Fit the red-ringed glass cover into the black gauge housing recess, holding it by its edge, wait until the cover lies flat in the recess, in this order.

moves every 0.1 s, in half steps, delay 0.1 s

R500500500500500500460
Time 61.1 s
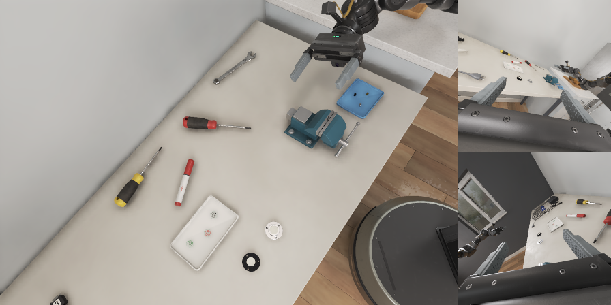C563 R526649361443507418427540555110e628656426 L522649187463507593587468537110e614640133

R492502490503500499460
R479508478511498497460
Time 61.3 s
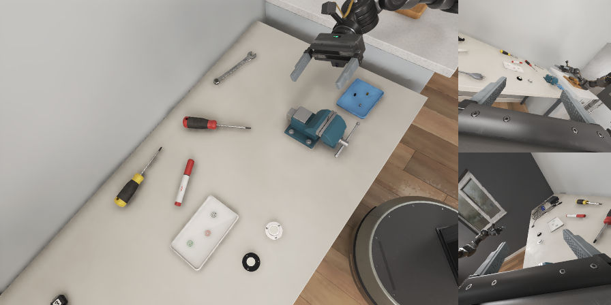C563 R525649360443508418427539555109e628655426 L522649187463507593587468537110e614640133

R461514460518498494460
R447522444523498493460
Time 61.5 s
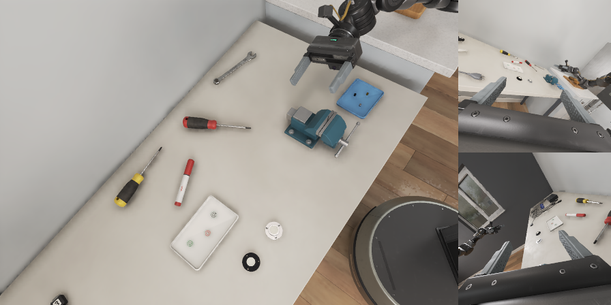C563 R522650356444513419427537557080e622653427 L522649187463507593587468537110e614640133

R437526431526498492460
R432530428526498492470
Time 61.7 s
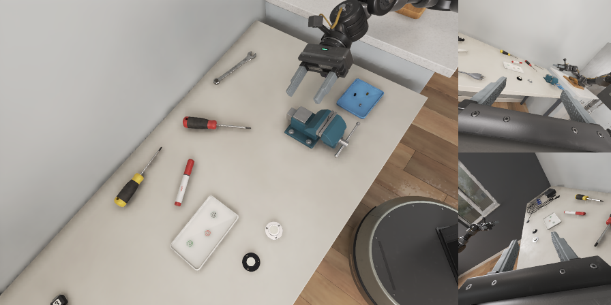C563 R515653349445522420427534559051e611651427 L522649187463507593587468537110e614640133

R426530425526498492500e376508457
R427532423526496492500e375516440
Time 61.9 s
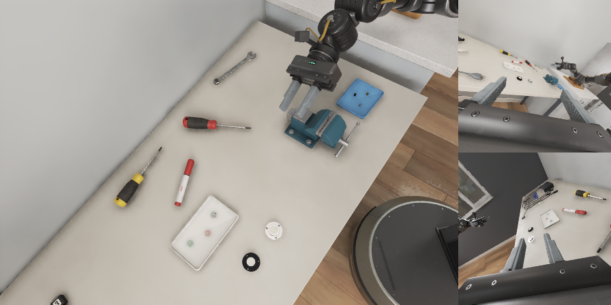C563 R508656342446531421427530562035e599652423 L522649187463507593587468537110e614640133

R428532421526496492500
R428534421527498491500
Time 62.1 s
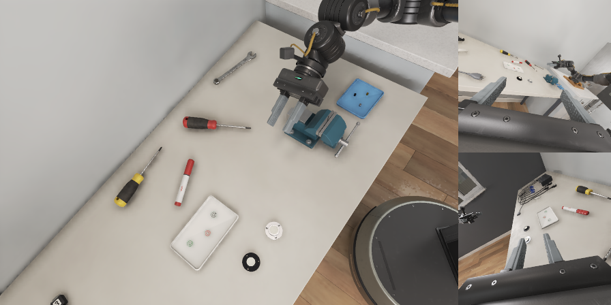C563 R500660334448539424427527563035e586653416 L522649188463507593587468537110e614640133

R428536421527498491500
R428538421529498492500
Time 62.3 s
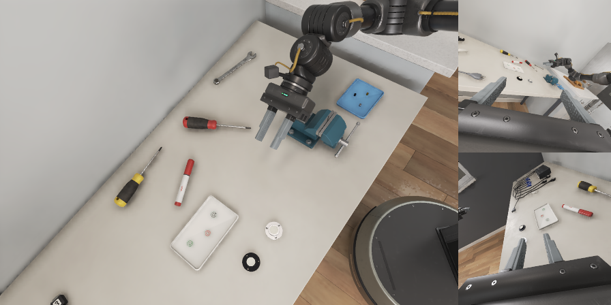C563 R493664326450547427427523565035e574653408 L522649187463507593587468537110e614640133

R428540421527496493500
R429540424526498492500
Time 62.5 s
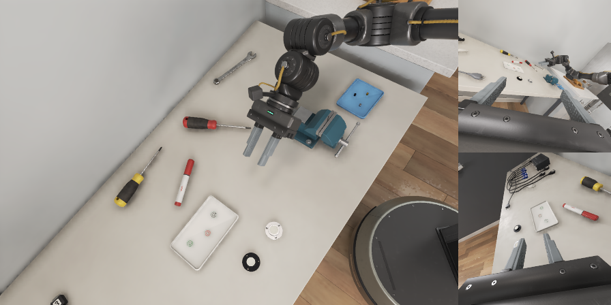C563 R485668317453556432427519566035e564651398 L522649187463507593587468537110e614640133

R431544425526498492500
R432546423529498492500
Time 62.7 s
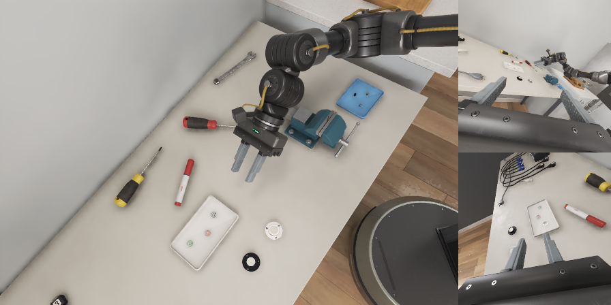C563 R478672310455563436427515567035e555649389 L522649187463507593587468537110e614640133

R432550423529496492500
R434554424527498493500
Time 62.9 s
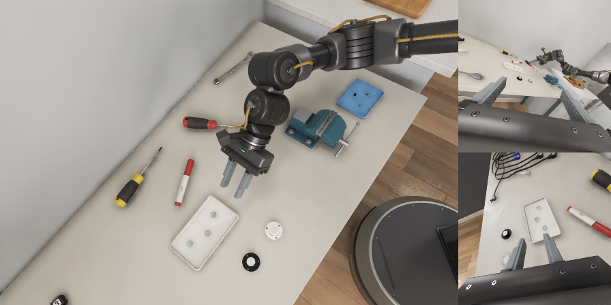C563 R471677302458570442426510567035e547644377 L522649187463507593587468537110e614640133

R441558431526498492500
R451558442526498492500
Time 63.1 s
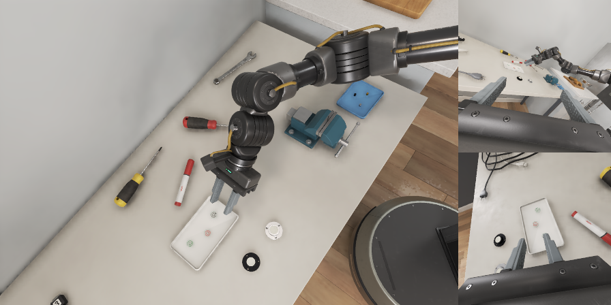C563 R464683295460576449426506567035e542640365 L522649187463507593587468537110e614640133

R464548459523498493500
R475538471519498495500
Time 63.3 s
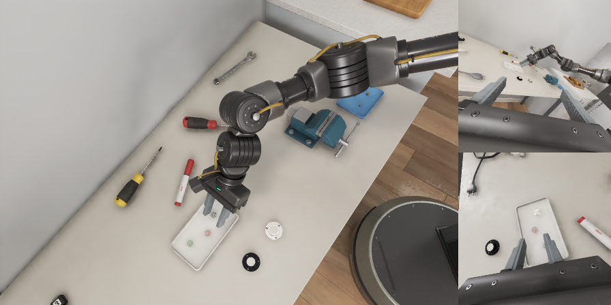C563 R460689290463581455425503566035e538635354 L522649187463507593587468537110e614640133

R487524483513500498500
hold
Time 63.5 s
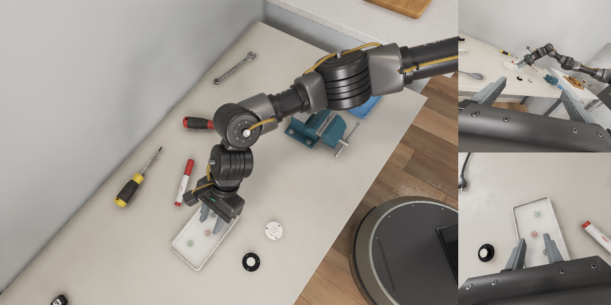C563 R459691288464584459425500566035e537632347 L522649187463507593587468537110e614640133

hold
R498500499
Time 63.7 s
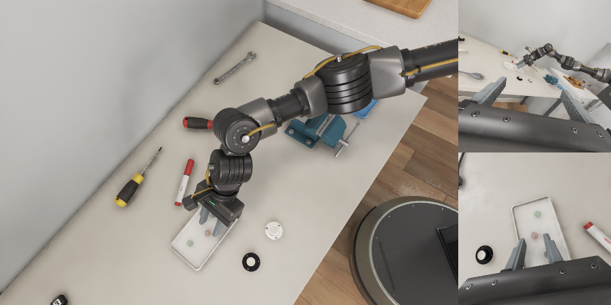C563 R459692288464584459425500566035e537632347 L522649187463507593587468537110e614640133

R494508491
R487514483
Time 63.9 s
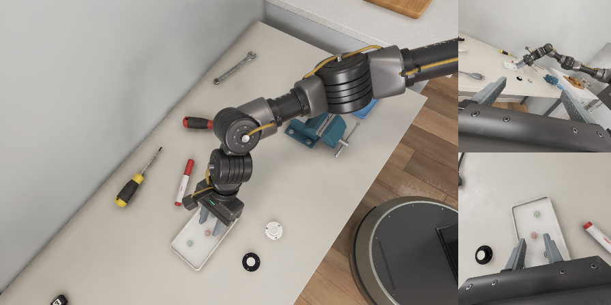C563 R458692288464584459425500566035e537632345 L522649188463507593587468537110e614640133

R485516482
R488514486
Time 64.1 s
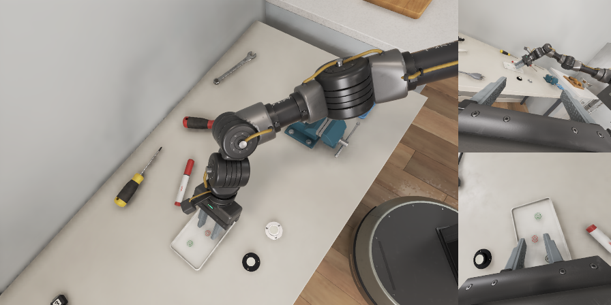C563 R456694285464584459425500566035e536630340 L522649187463507593587468537110e614640133

R494512491
R497508498
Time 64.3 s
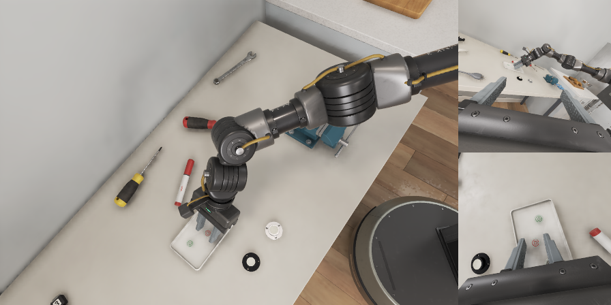C563 R456695284464584459425500566035e536629337 L522649187463507593587468537110e614640133

R500506500
R500506500
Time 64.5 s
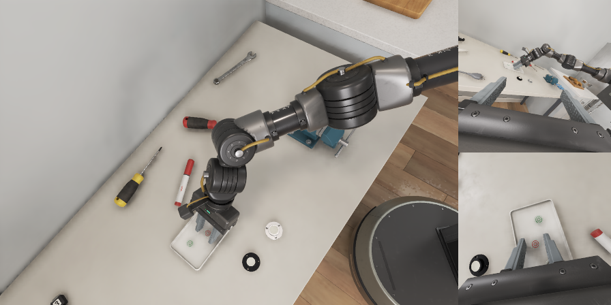C563 R455696284464584459425500566035e537629337 L522649187463507593587468537110e614640133

hold
hold
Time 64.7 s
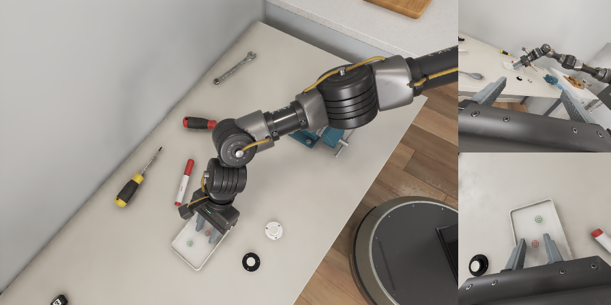C563 R456696284464584459425500566035e537629336 L522649187463507593587468537110e614640133

hold
R500502500501500498497
R500498500
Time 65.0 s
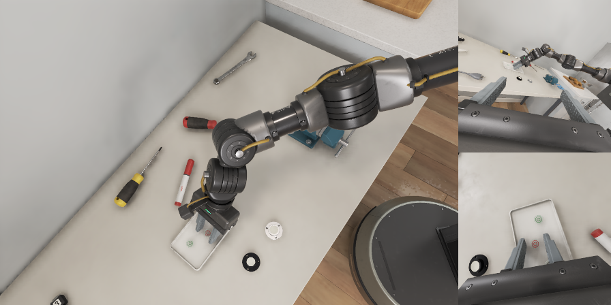C563 R455696284464584459425500566035e537629336 L522649187463507593587468537110e614640133

R500498500500500500500
R500498500500500500497
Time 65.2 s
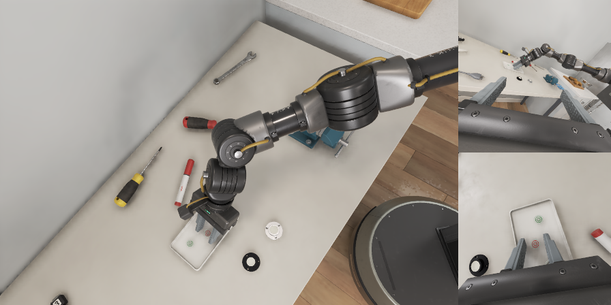C563 R455696284464584459425500566032e536628336 L522649187463507593587468537110e614640133

hold
R502498501500500500497
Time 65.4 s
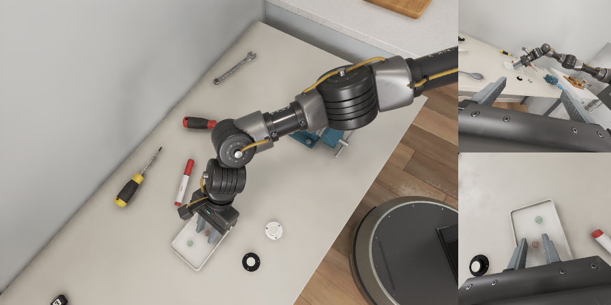C563 R455696284464584459425500566030e536628335 L522649187463507593587468537110e614640133

R502500501
R499500502500500500497
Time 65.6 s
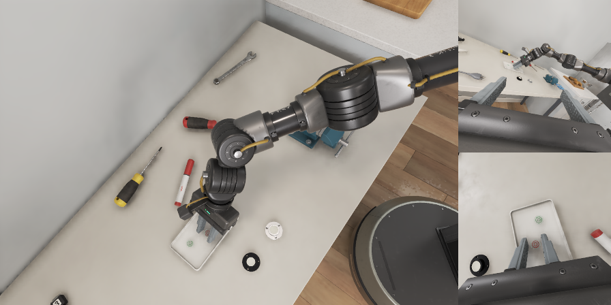C563 R456695284464584459425500566027e536628336 L522649187463507593587468537110e614640133

hold
R500498500500500500497
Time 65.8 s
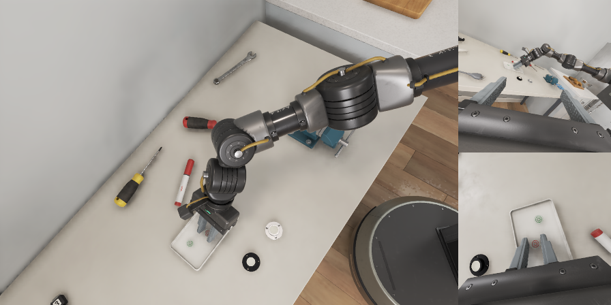C563 R455695284464584459425500566024e536628335 L522649187463507593587468537110e614640133

hold
R502500501500500500497
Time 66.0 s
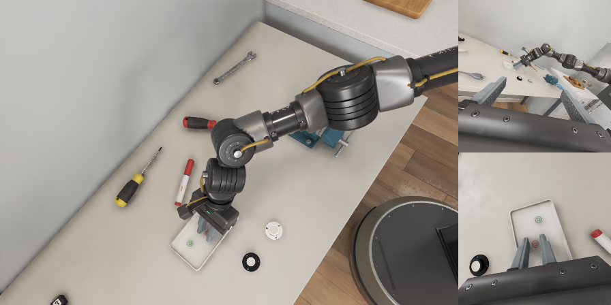C563 R455695284464584459425500566021e536628335 L522649187463507593587468537110e614640133

hold
hold
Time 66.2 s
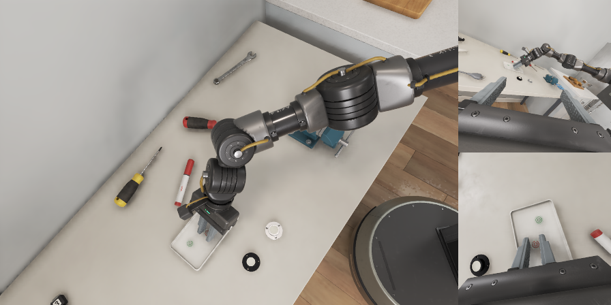C563 R456695284464584459425500566019e536628336 L522649187463507593587468537110e614640133

hold
hold
R507486497504500498497
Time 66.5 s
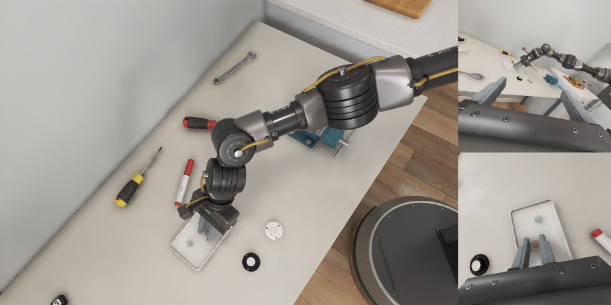C563 R456695284464584459425500566019e536628336 L522649187463507593587468537110e614640133

R519472493506500494500
R544466482510500492500
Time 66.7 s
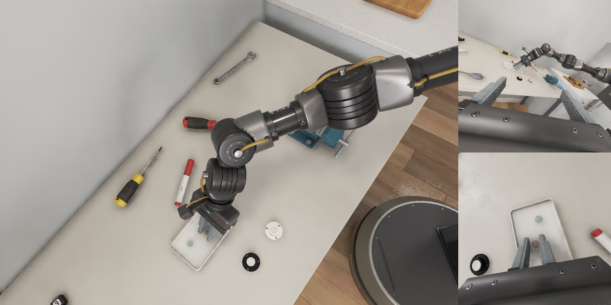C563 R456694284465585461425500566019e536627336 L522649187463507593587468537110e614640133

R568472476513500489500
R583484468514500488500
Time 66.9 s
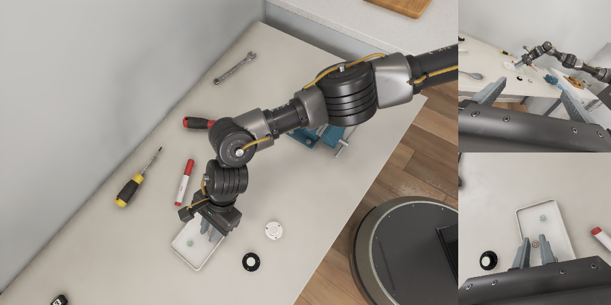C563 R462690282468588464425500566019e536628339 L522649187463507593587468537110e614640133

R587494469514500485500
R589504465514500485500
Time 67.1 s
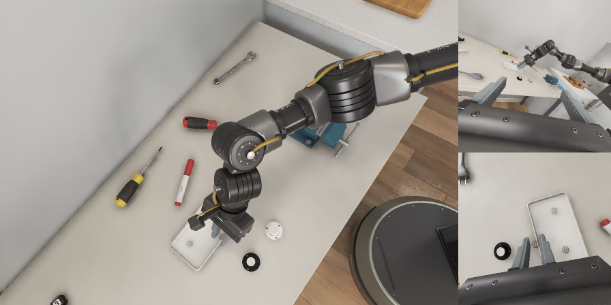C563 R470689279471591469425499566019e536630339 L522649187464507593587468537110e614640133

R585510468513500487500
R568512473512498488500e502498478
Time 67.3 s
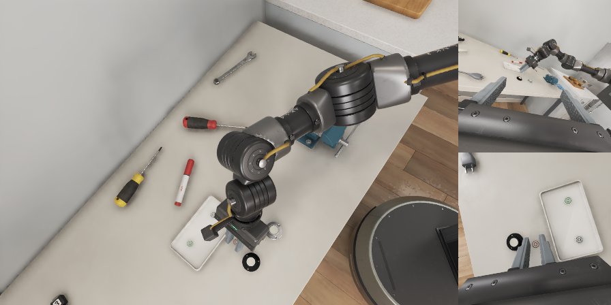C563 R479689275476593473425500566019e537631337 L522649187464507593587468537110e614640133

R545510483510498492500e498486480
R523504493506500494500e498486487
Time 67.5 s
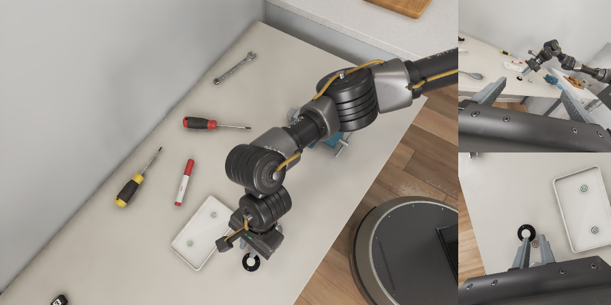C563 R485691273479595477425499566019e537630335 L522649187464507593587468537110e614640133

Re499494495
hold
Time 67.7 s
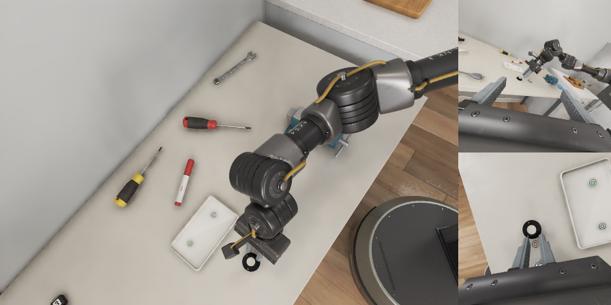C563 R487691272480596478425500566019e537629335 L522649187463507593587468537110e614640133

R500500500
R499500497
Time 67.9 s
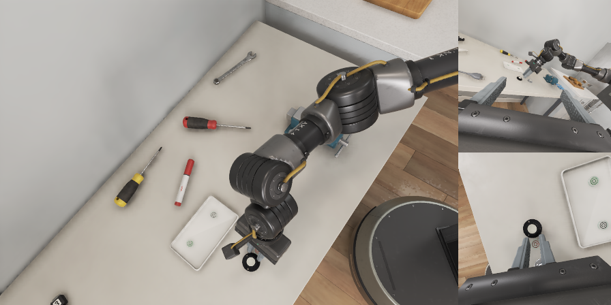C563 R487691273480596478425500566019e537629335 L522649187463507593587468537110e614640133

R490506485
R482510475e499476467
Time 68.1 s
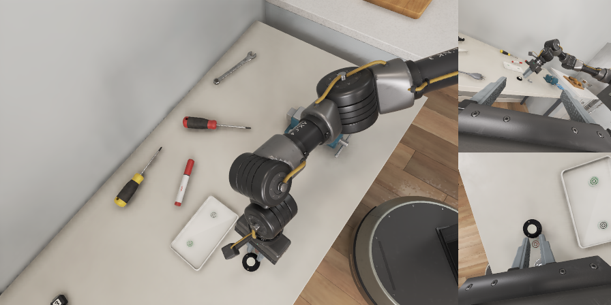C563 R487691272481596478425500566019e537629333 L522649187463507593587468537110e614640133

R482510475
R484508483
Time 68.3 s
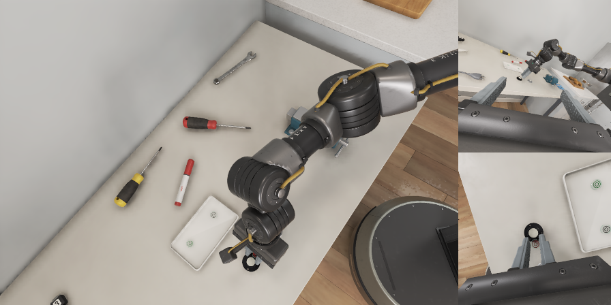C563 R485693269481596478425500566019e537626329 L522649187463507593587468537110e614640133

R492508490
R494504494
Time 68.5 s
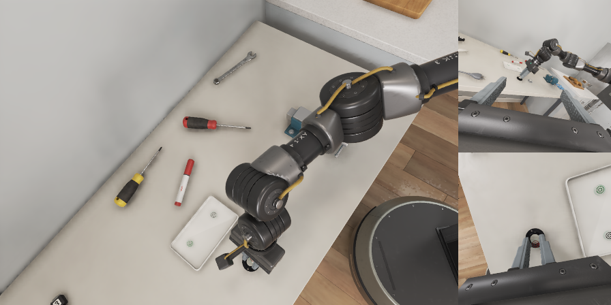C563 R484694267481596478425500566019e537625327 L522649187463507593587468537110e614640133

R496502495
R496500495
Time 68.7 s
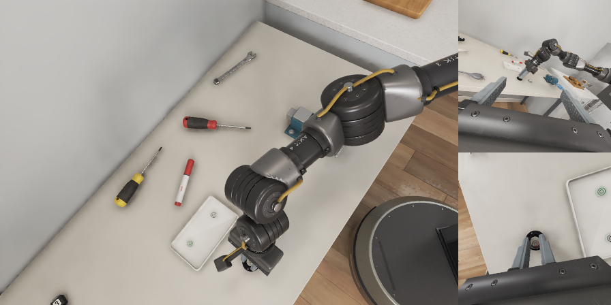C563 R483694267481596478425500566019e537625326 L522649187463507593587468537110e614640133

R498500496
R497500498
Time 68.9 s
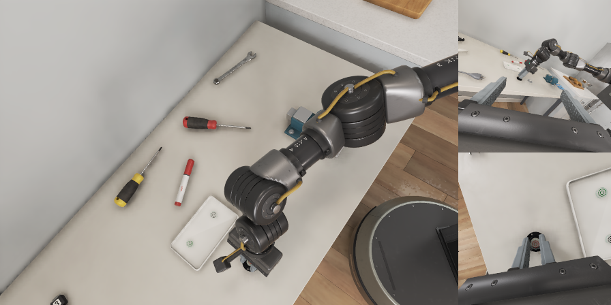C563 R483694266481596478425500566019e537625325 L522649187463507593587468537110e614640133

R498502499
hold
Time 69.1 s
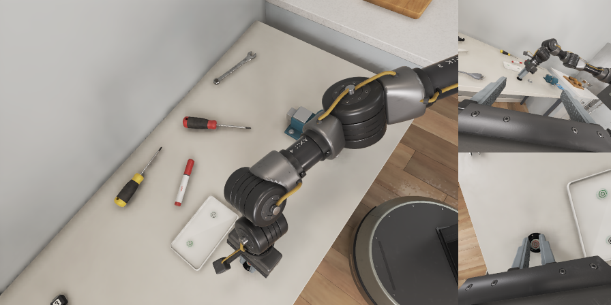C563 R482694266481596478425500566019e538625324 L522649187463507593587468537110e614640133

R502502501
R500502500
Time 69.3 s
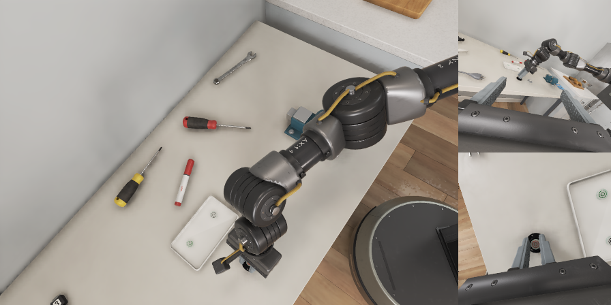C563 R482694266481596478425500566019e538625325 L522649187463507593587468537110e614640133

hold
hold
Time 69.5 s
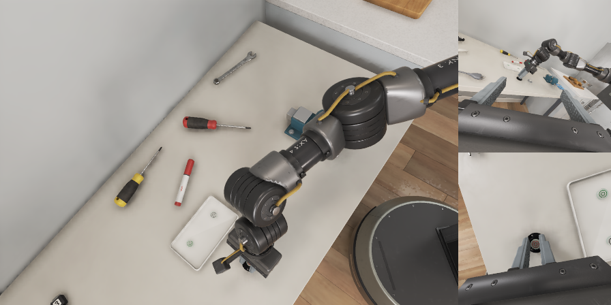C563 R482695266481596478425500566019e538625324 L522649187463507593587468537110e614640133

hold
R502500501500500500513
hold
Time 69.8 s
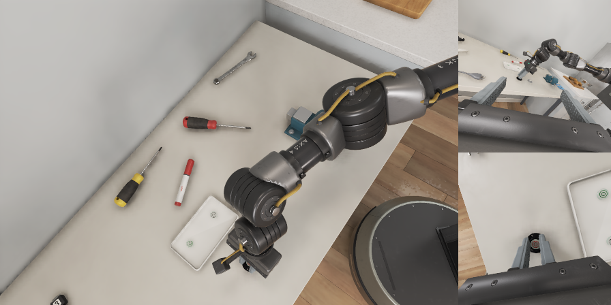C563 R482695266481596478425500566019e538625324 L522649187463507593587468537110e614640133

hold
hold
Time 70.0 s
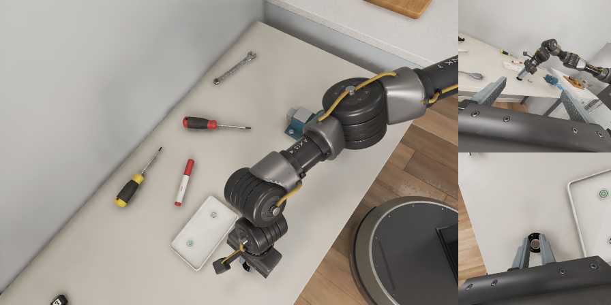C563 R483695266481596478425500566032e538625325 L522649187463507593587468537110e614640133

hold
hold
R500494500496500502500
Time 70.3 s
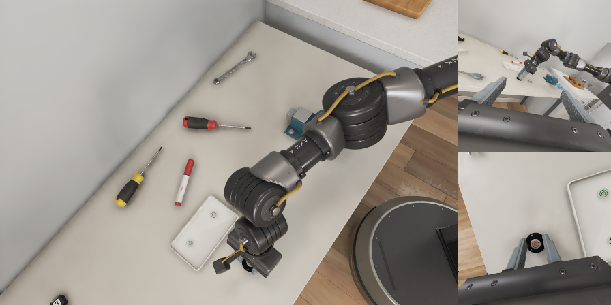C563 R483695266481596478425500566032e538625325 L522649187463507593587468537110e614640133

R501482503492500505500
R505466508489500510500
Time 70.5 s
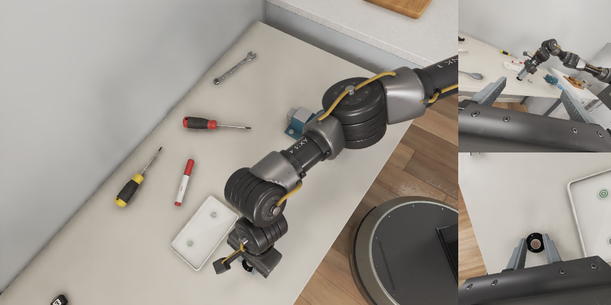C563 R483694266480595477425500566032e537626328 L522649187463507593587468537110e614640133

R511450516484500514500e492514586
R519444523481500516500e492504605
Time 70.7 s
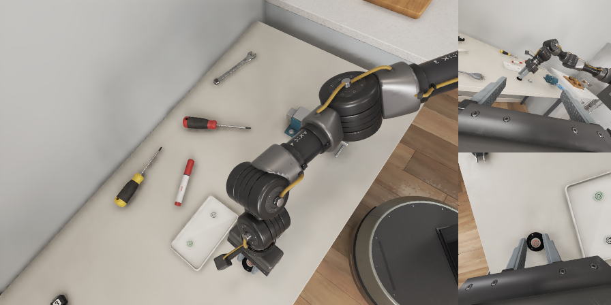C563 R483690267476593473425500566032e536628336 L522649187463507593587468537110e614640133

R526444530481500516500e496494607
R527454528483500513500
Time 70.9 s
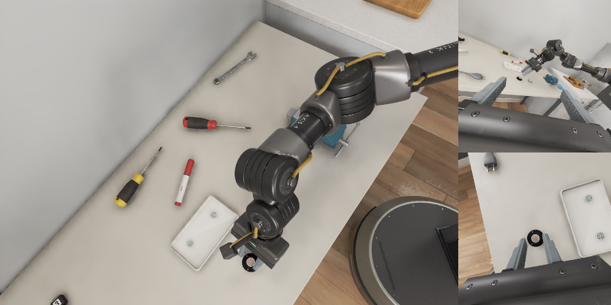C563 R485684270470589467425500566032e536627348 L522649187464507593587468537110e614640133

R520468521487500511500
R512482512491500506500
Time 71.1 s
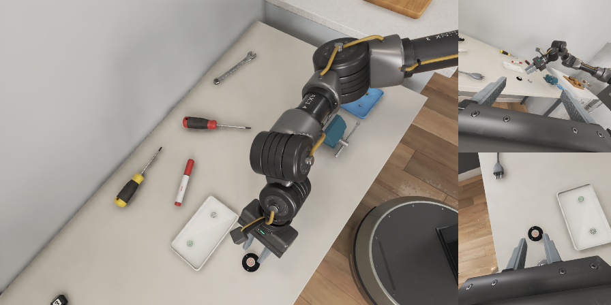C563 R488679273466586462425500566032e536628355 L522649187464507593587468537110e614640133

hold
hold
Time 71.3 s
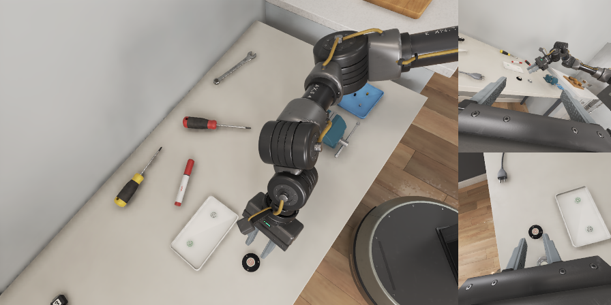C563 R489678274464584460425500566032e537629357 L522649187463507593587468537110e614640133

hold
hold
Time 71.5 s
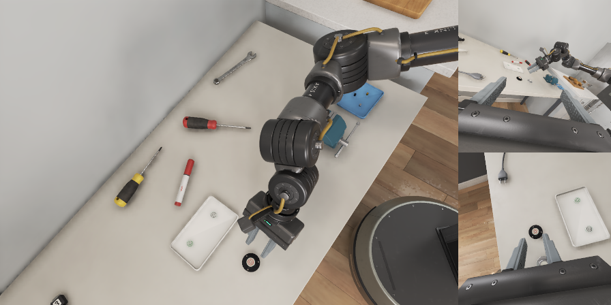C563 R489678273464584460425500566032e537629357 L522649187463507593587468537110e614640133

hold
hold
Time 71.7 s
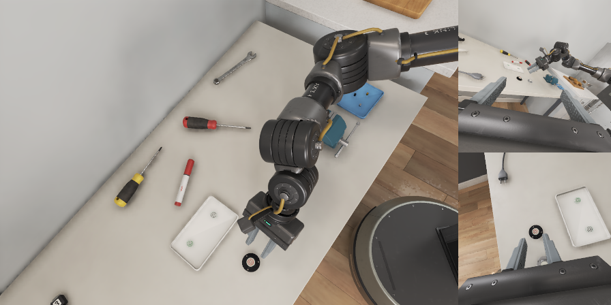C563 R489678273464584460425500566032e537629357 L522649187463507593587468537110e614640133

hold
hold
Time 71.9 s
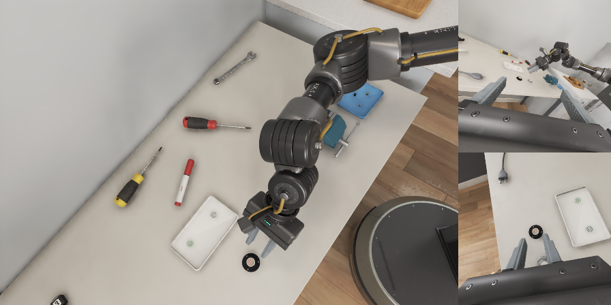C563 R489678274464584460425500566032e537629357 L522649187463507593587468537110e614640133

hold
hold
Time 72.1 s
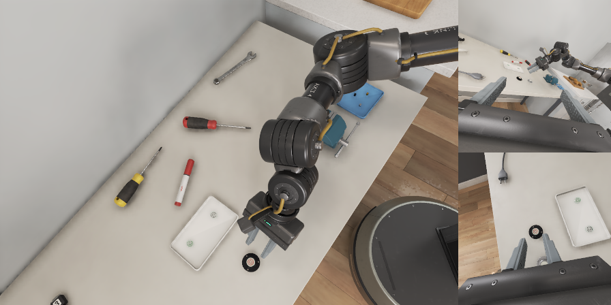C563 R489678273464584460425500566032e537629357 L522649187463507593587468537110e614640133

hold
hold
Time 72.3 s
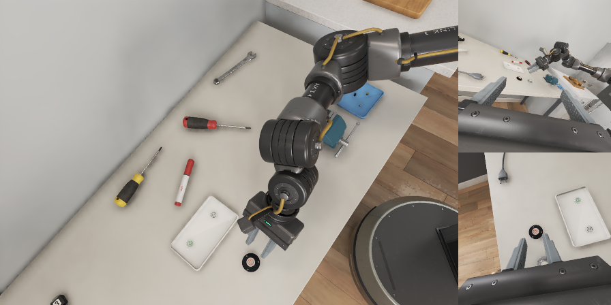C563 R489678273464584460425500566032e537628357 L522649187463507593587468537110e614640133

hold
hold
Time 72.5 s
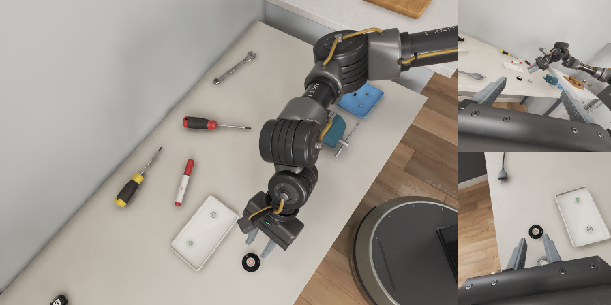C563 R489678273464584460425500566032e537628357 L522649187463507593587468537110e614640133

hold
hold
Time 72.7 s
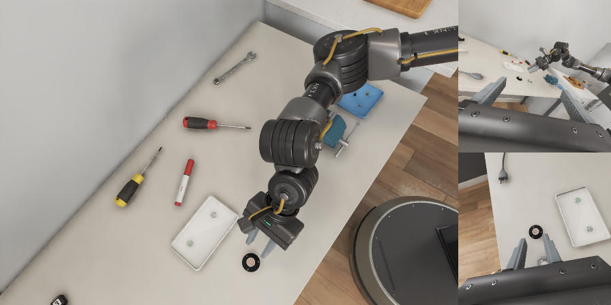C563 R489678273464584460425500566032e537628357 L522649187463507593587468537110e614640133

hold
hold
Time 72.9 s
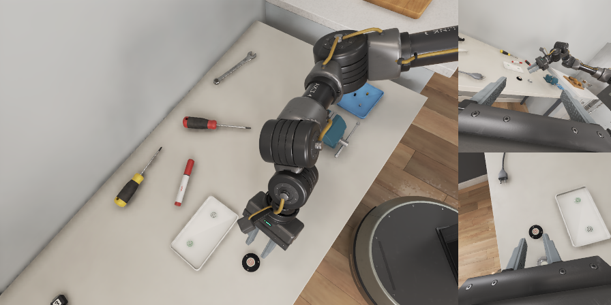C563 R489678273464584460425500566032e537628357 L522649187463507593587468537110e614640133

hold
hold
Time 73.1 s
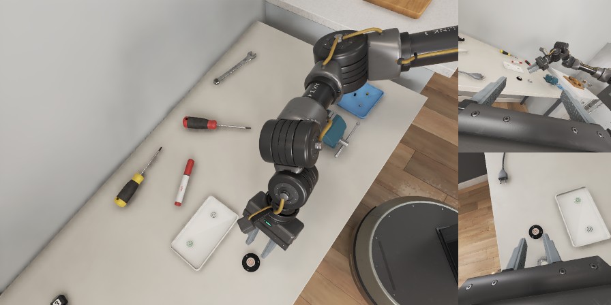C563 R489678273464584460425500566032e537628357 L522649187463507593587468537110e614640133

hold
hold
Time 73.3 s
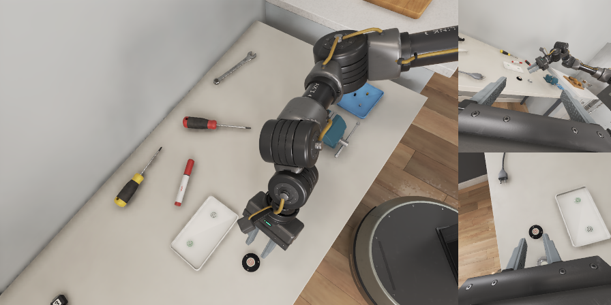C563 R489678273464584460425500566032e537628357 L522649187463507593587468537110e614640133

done
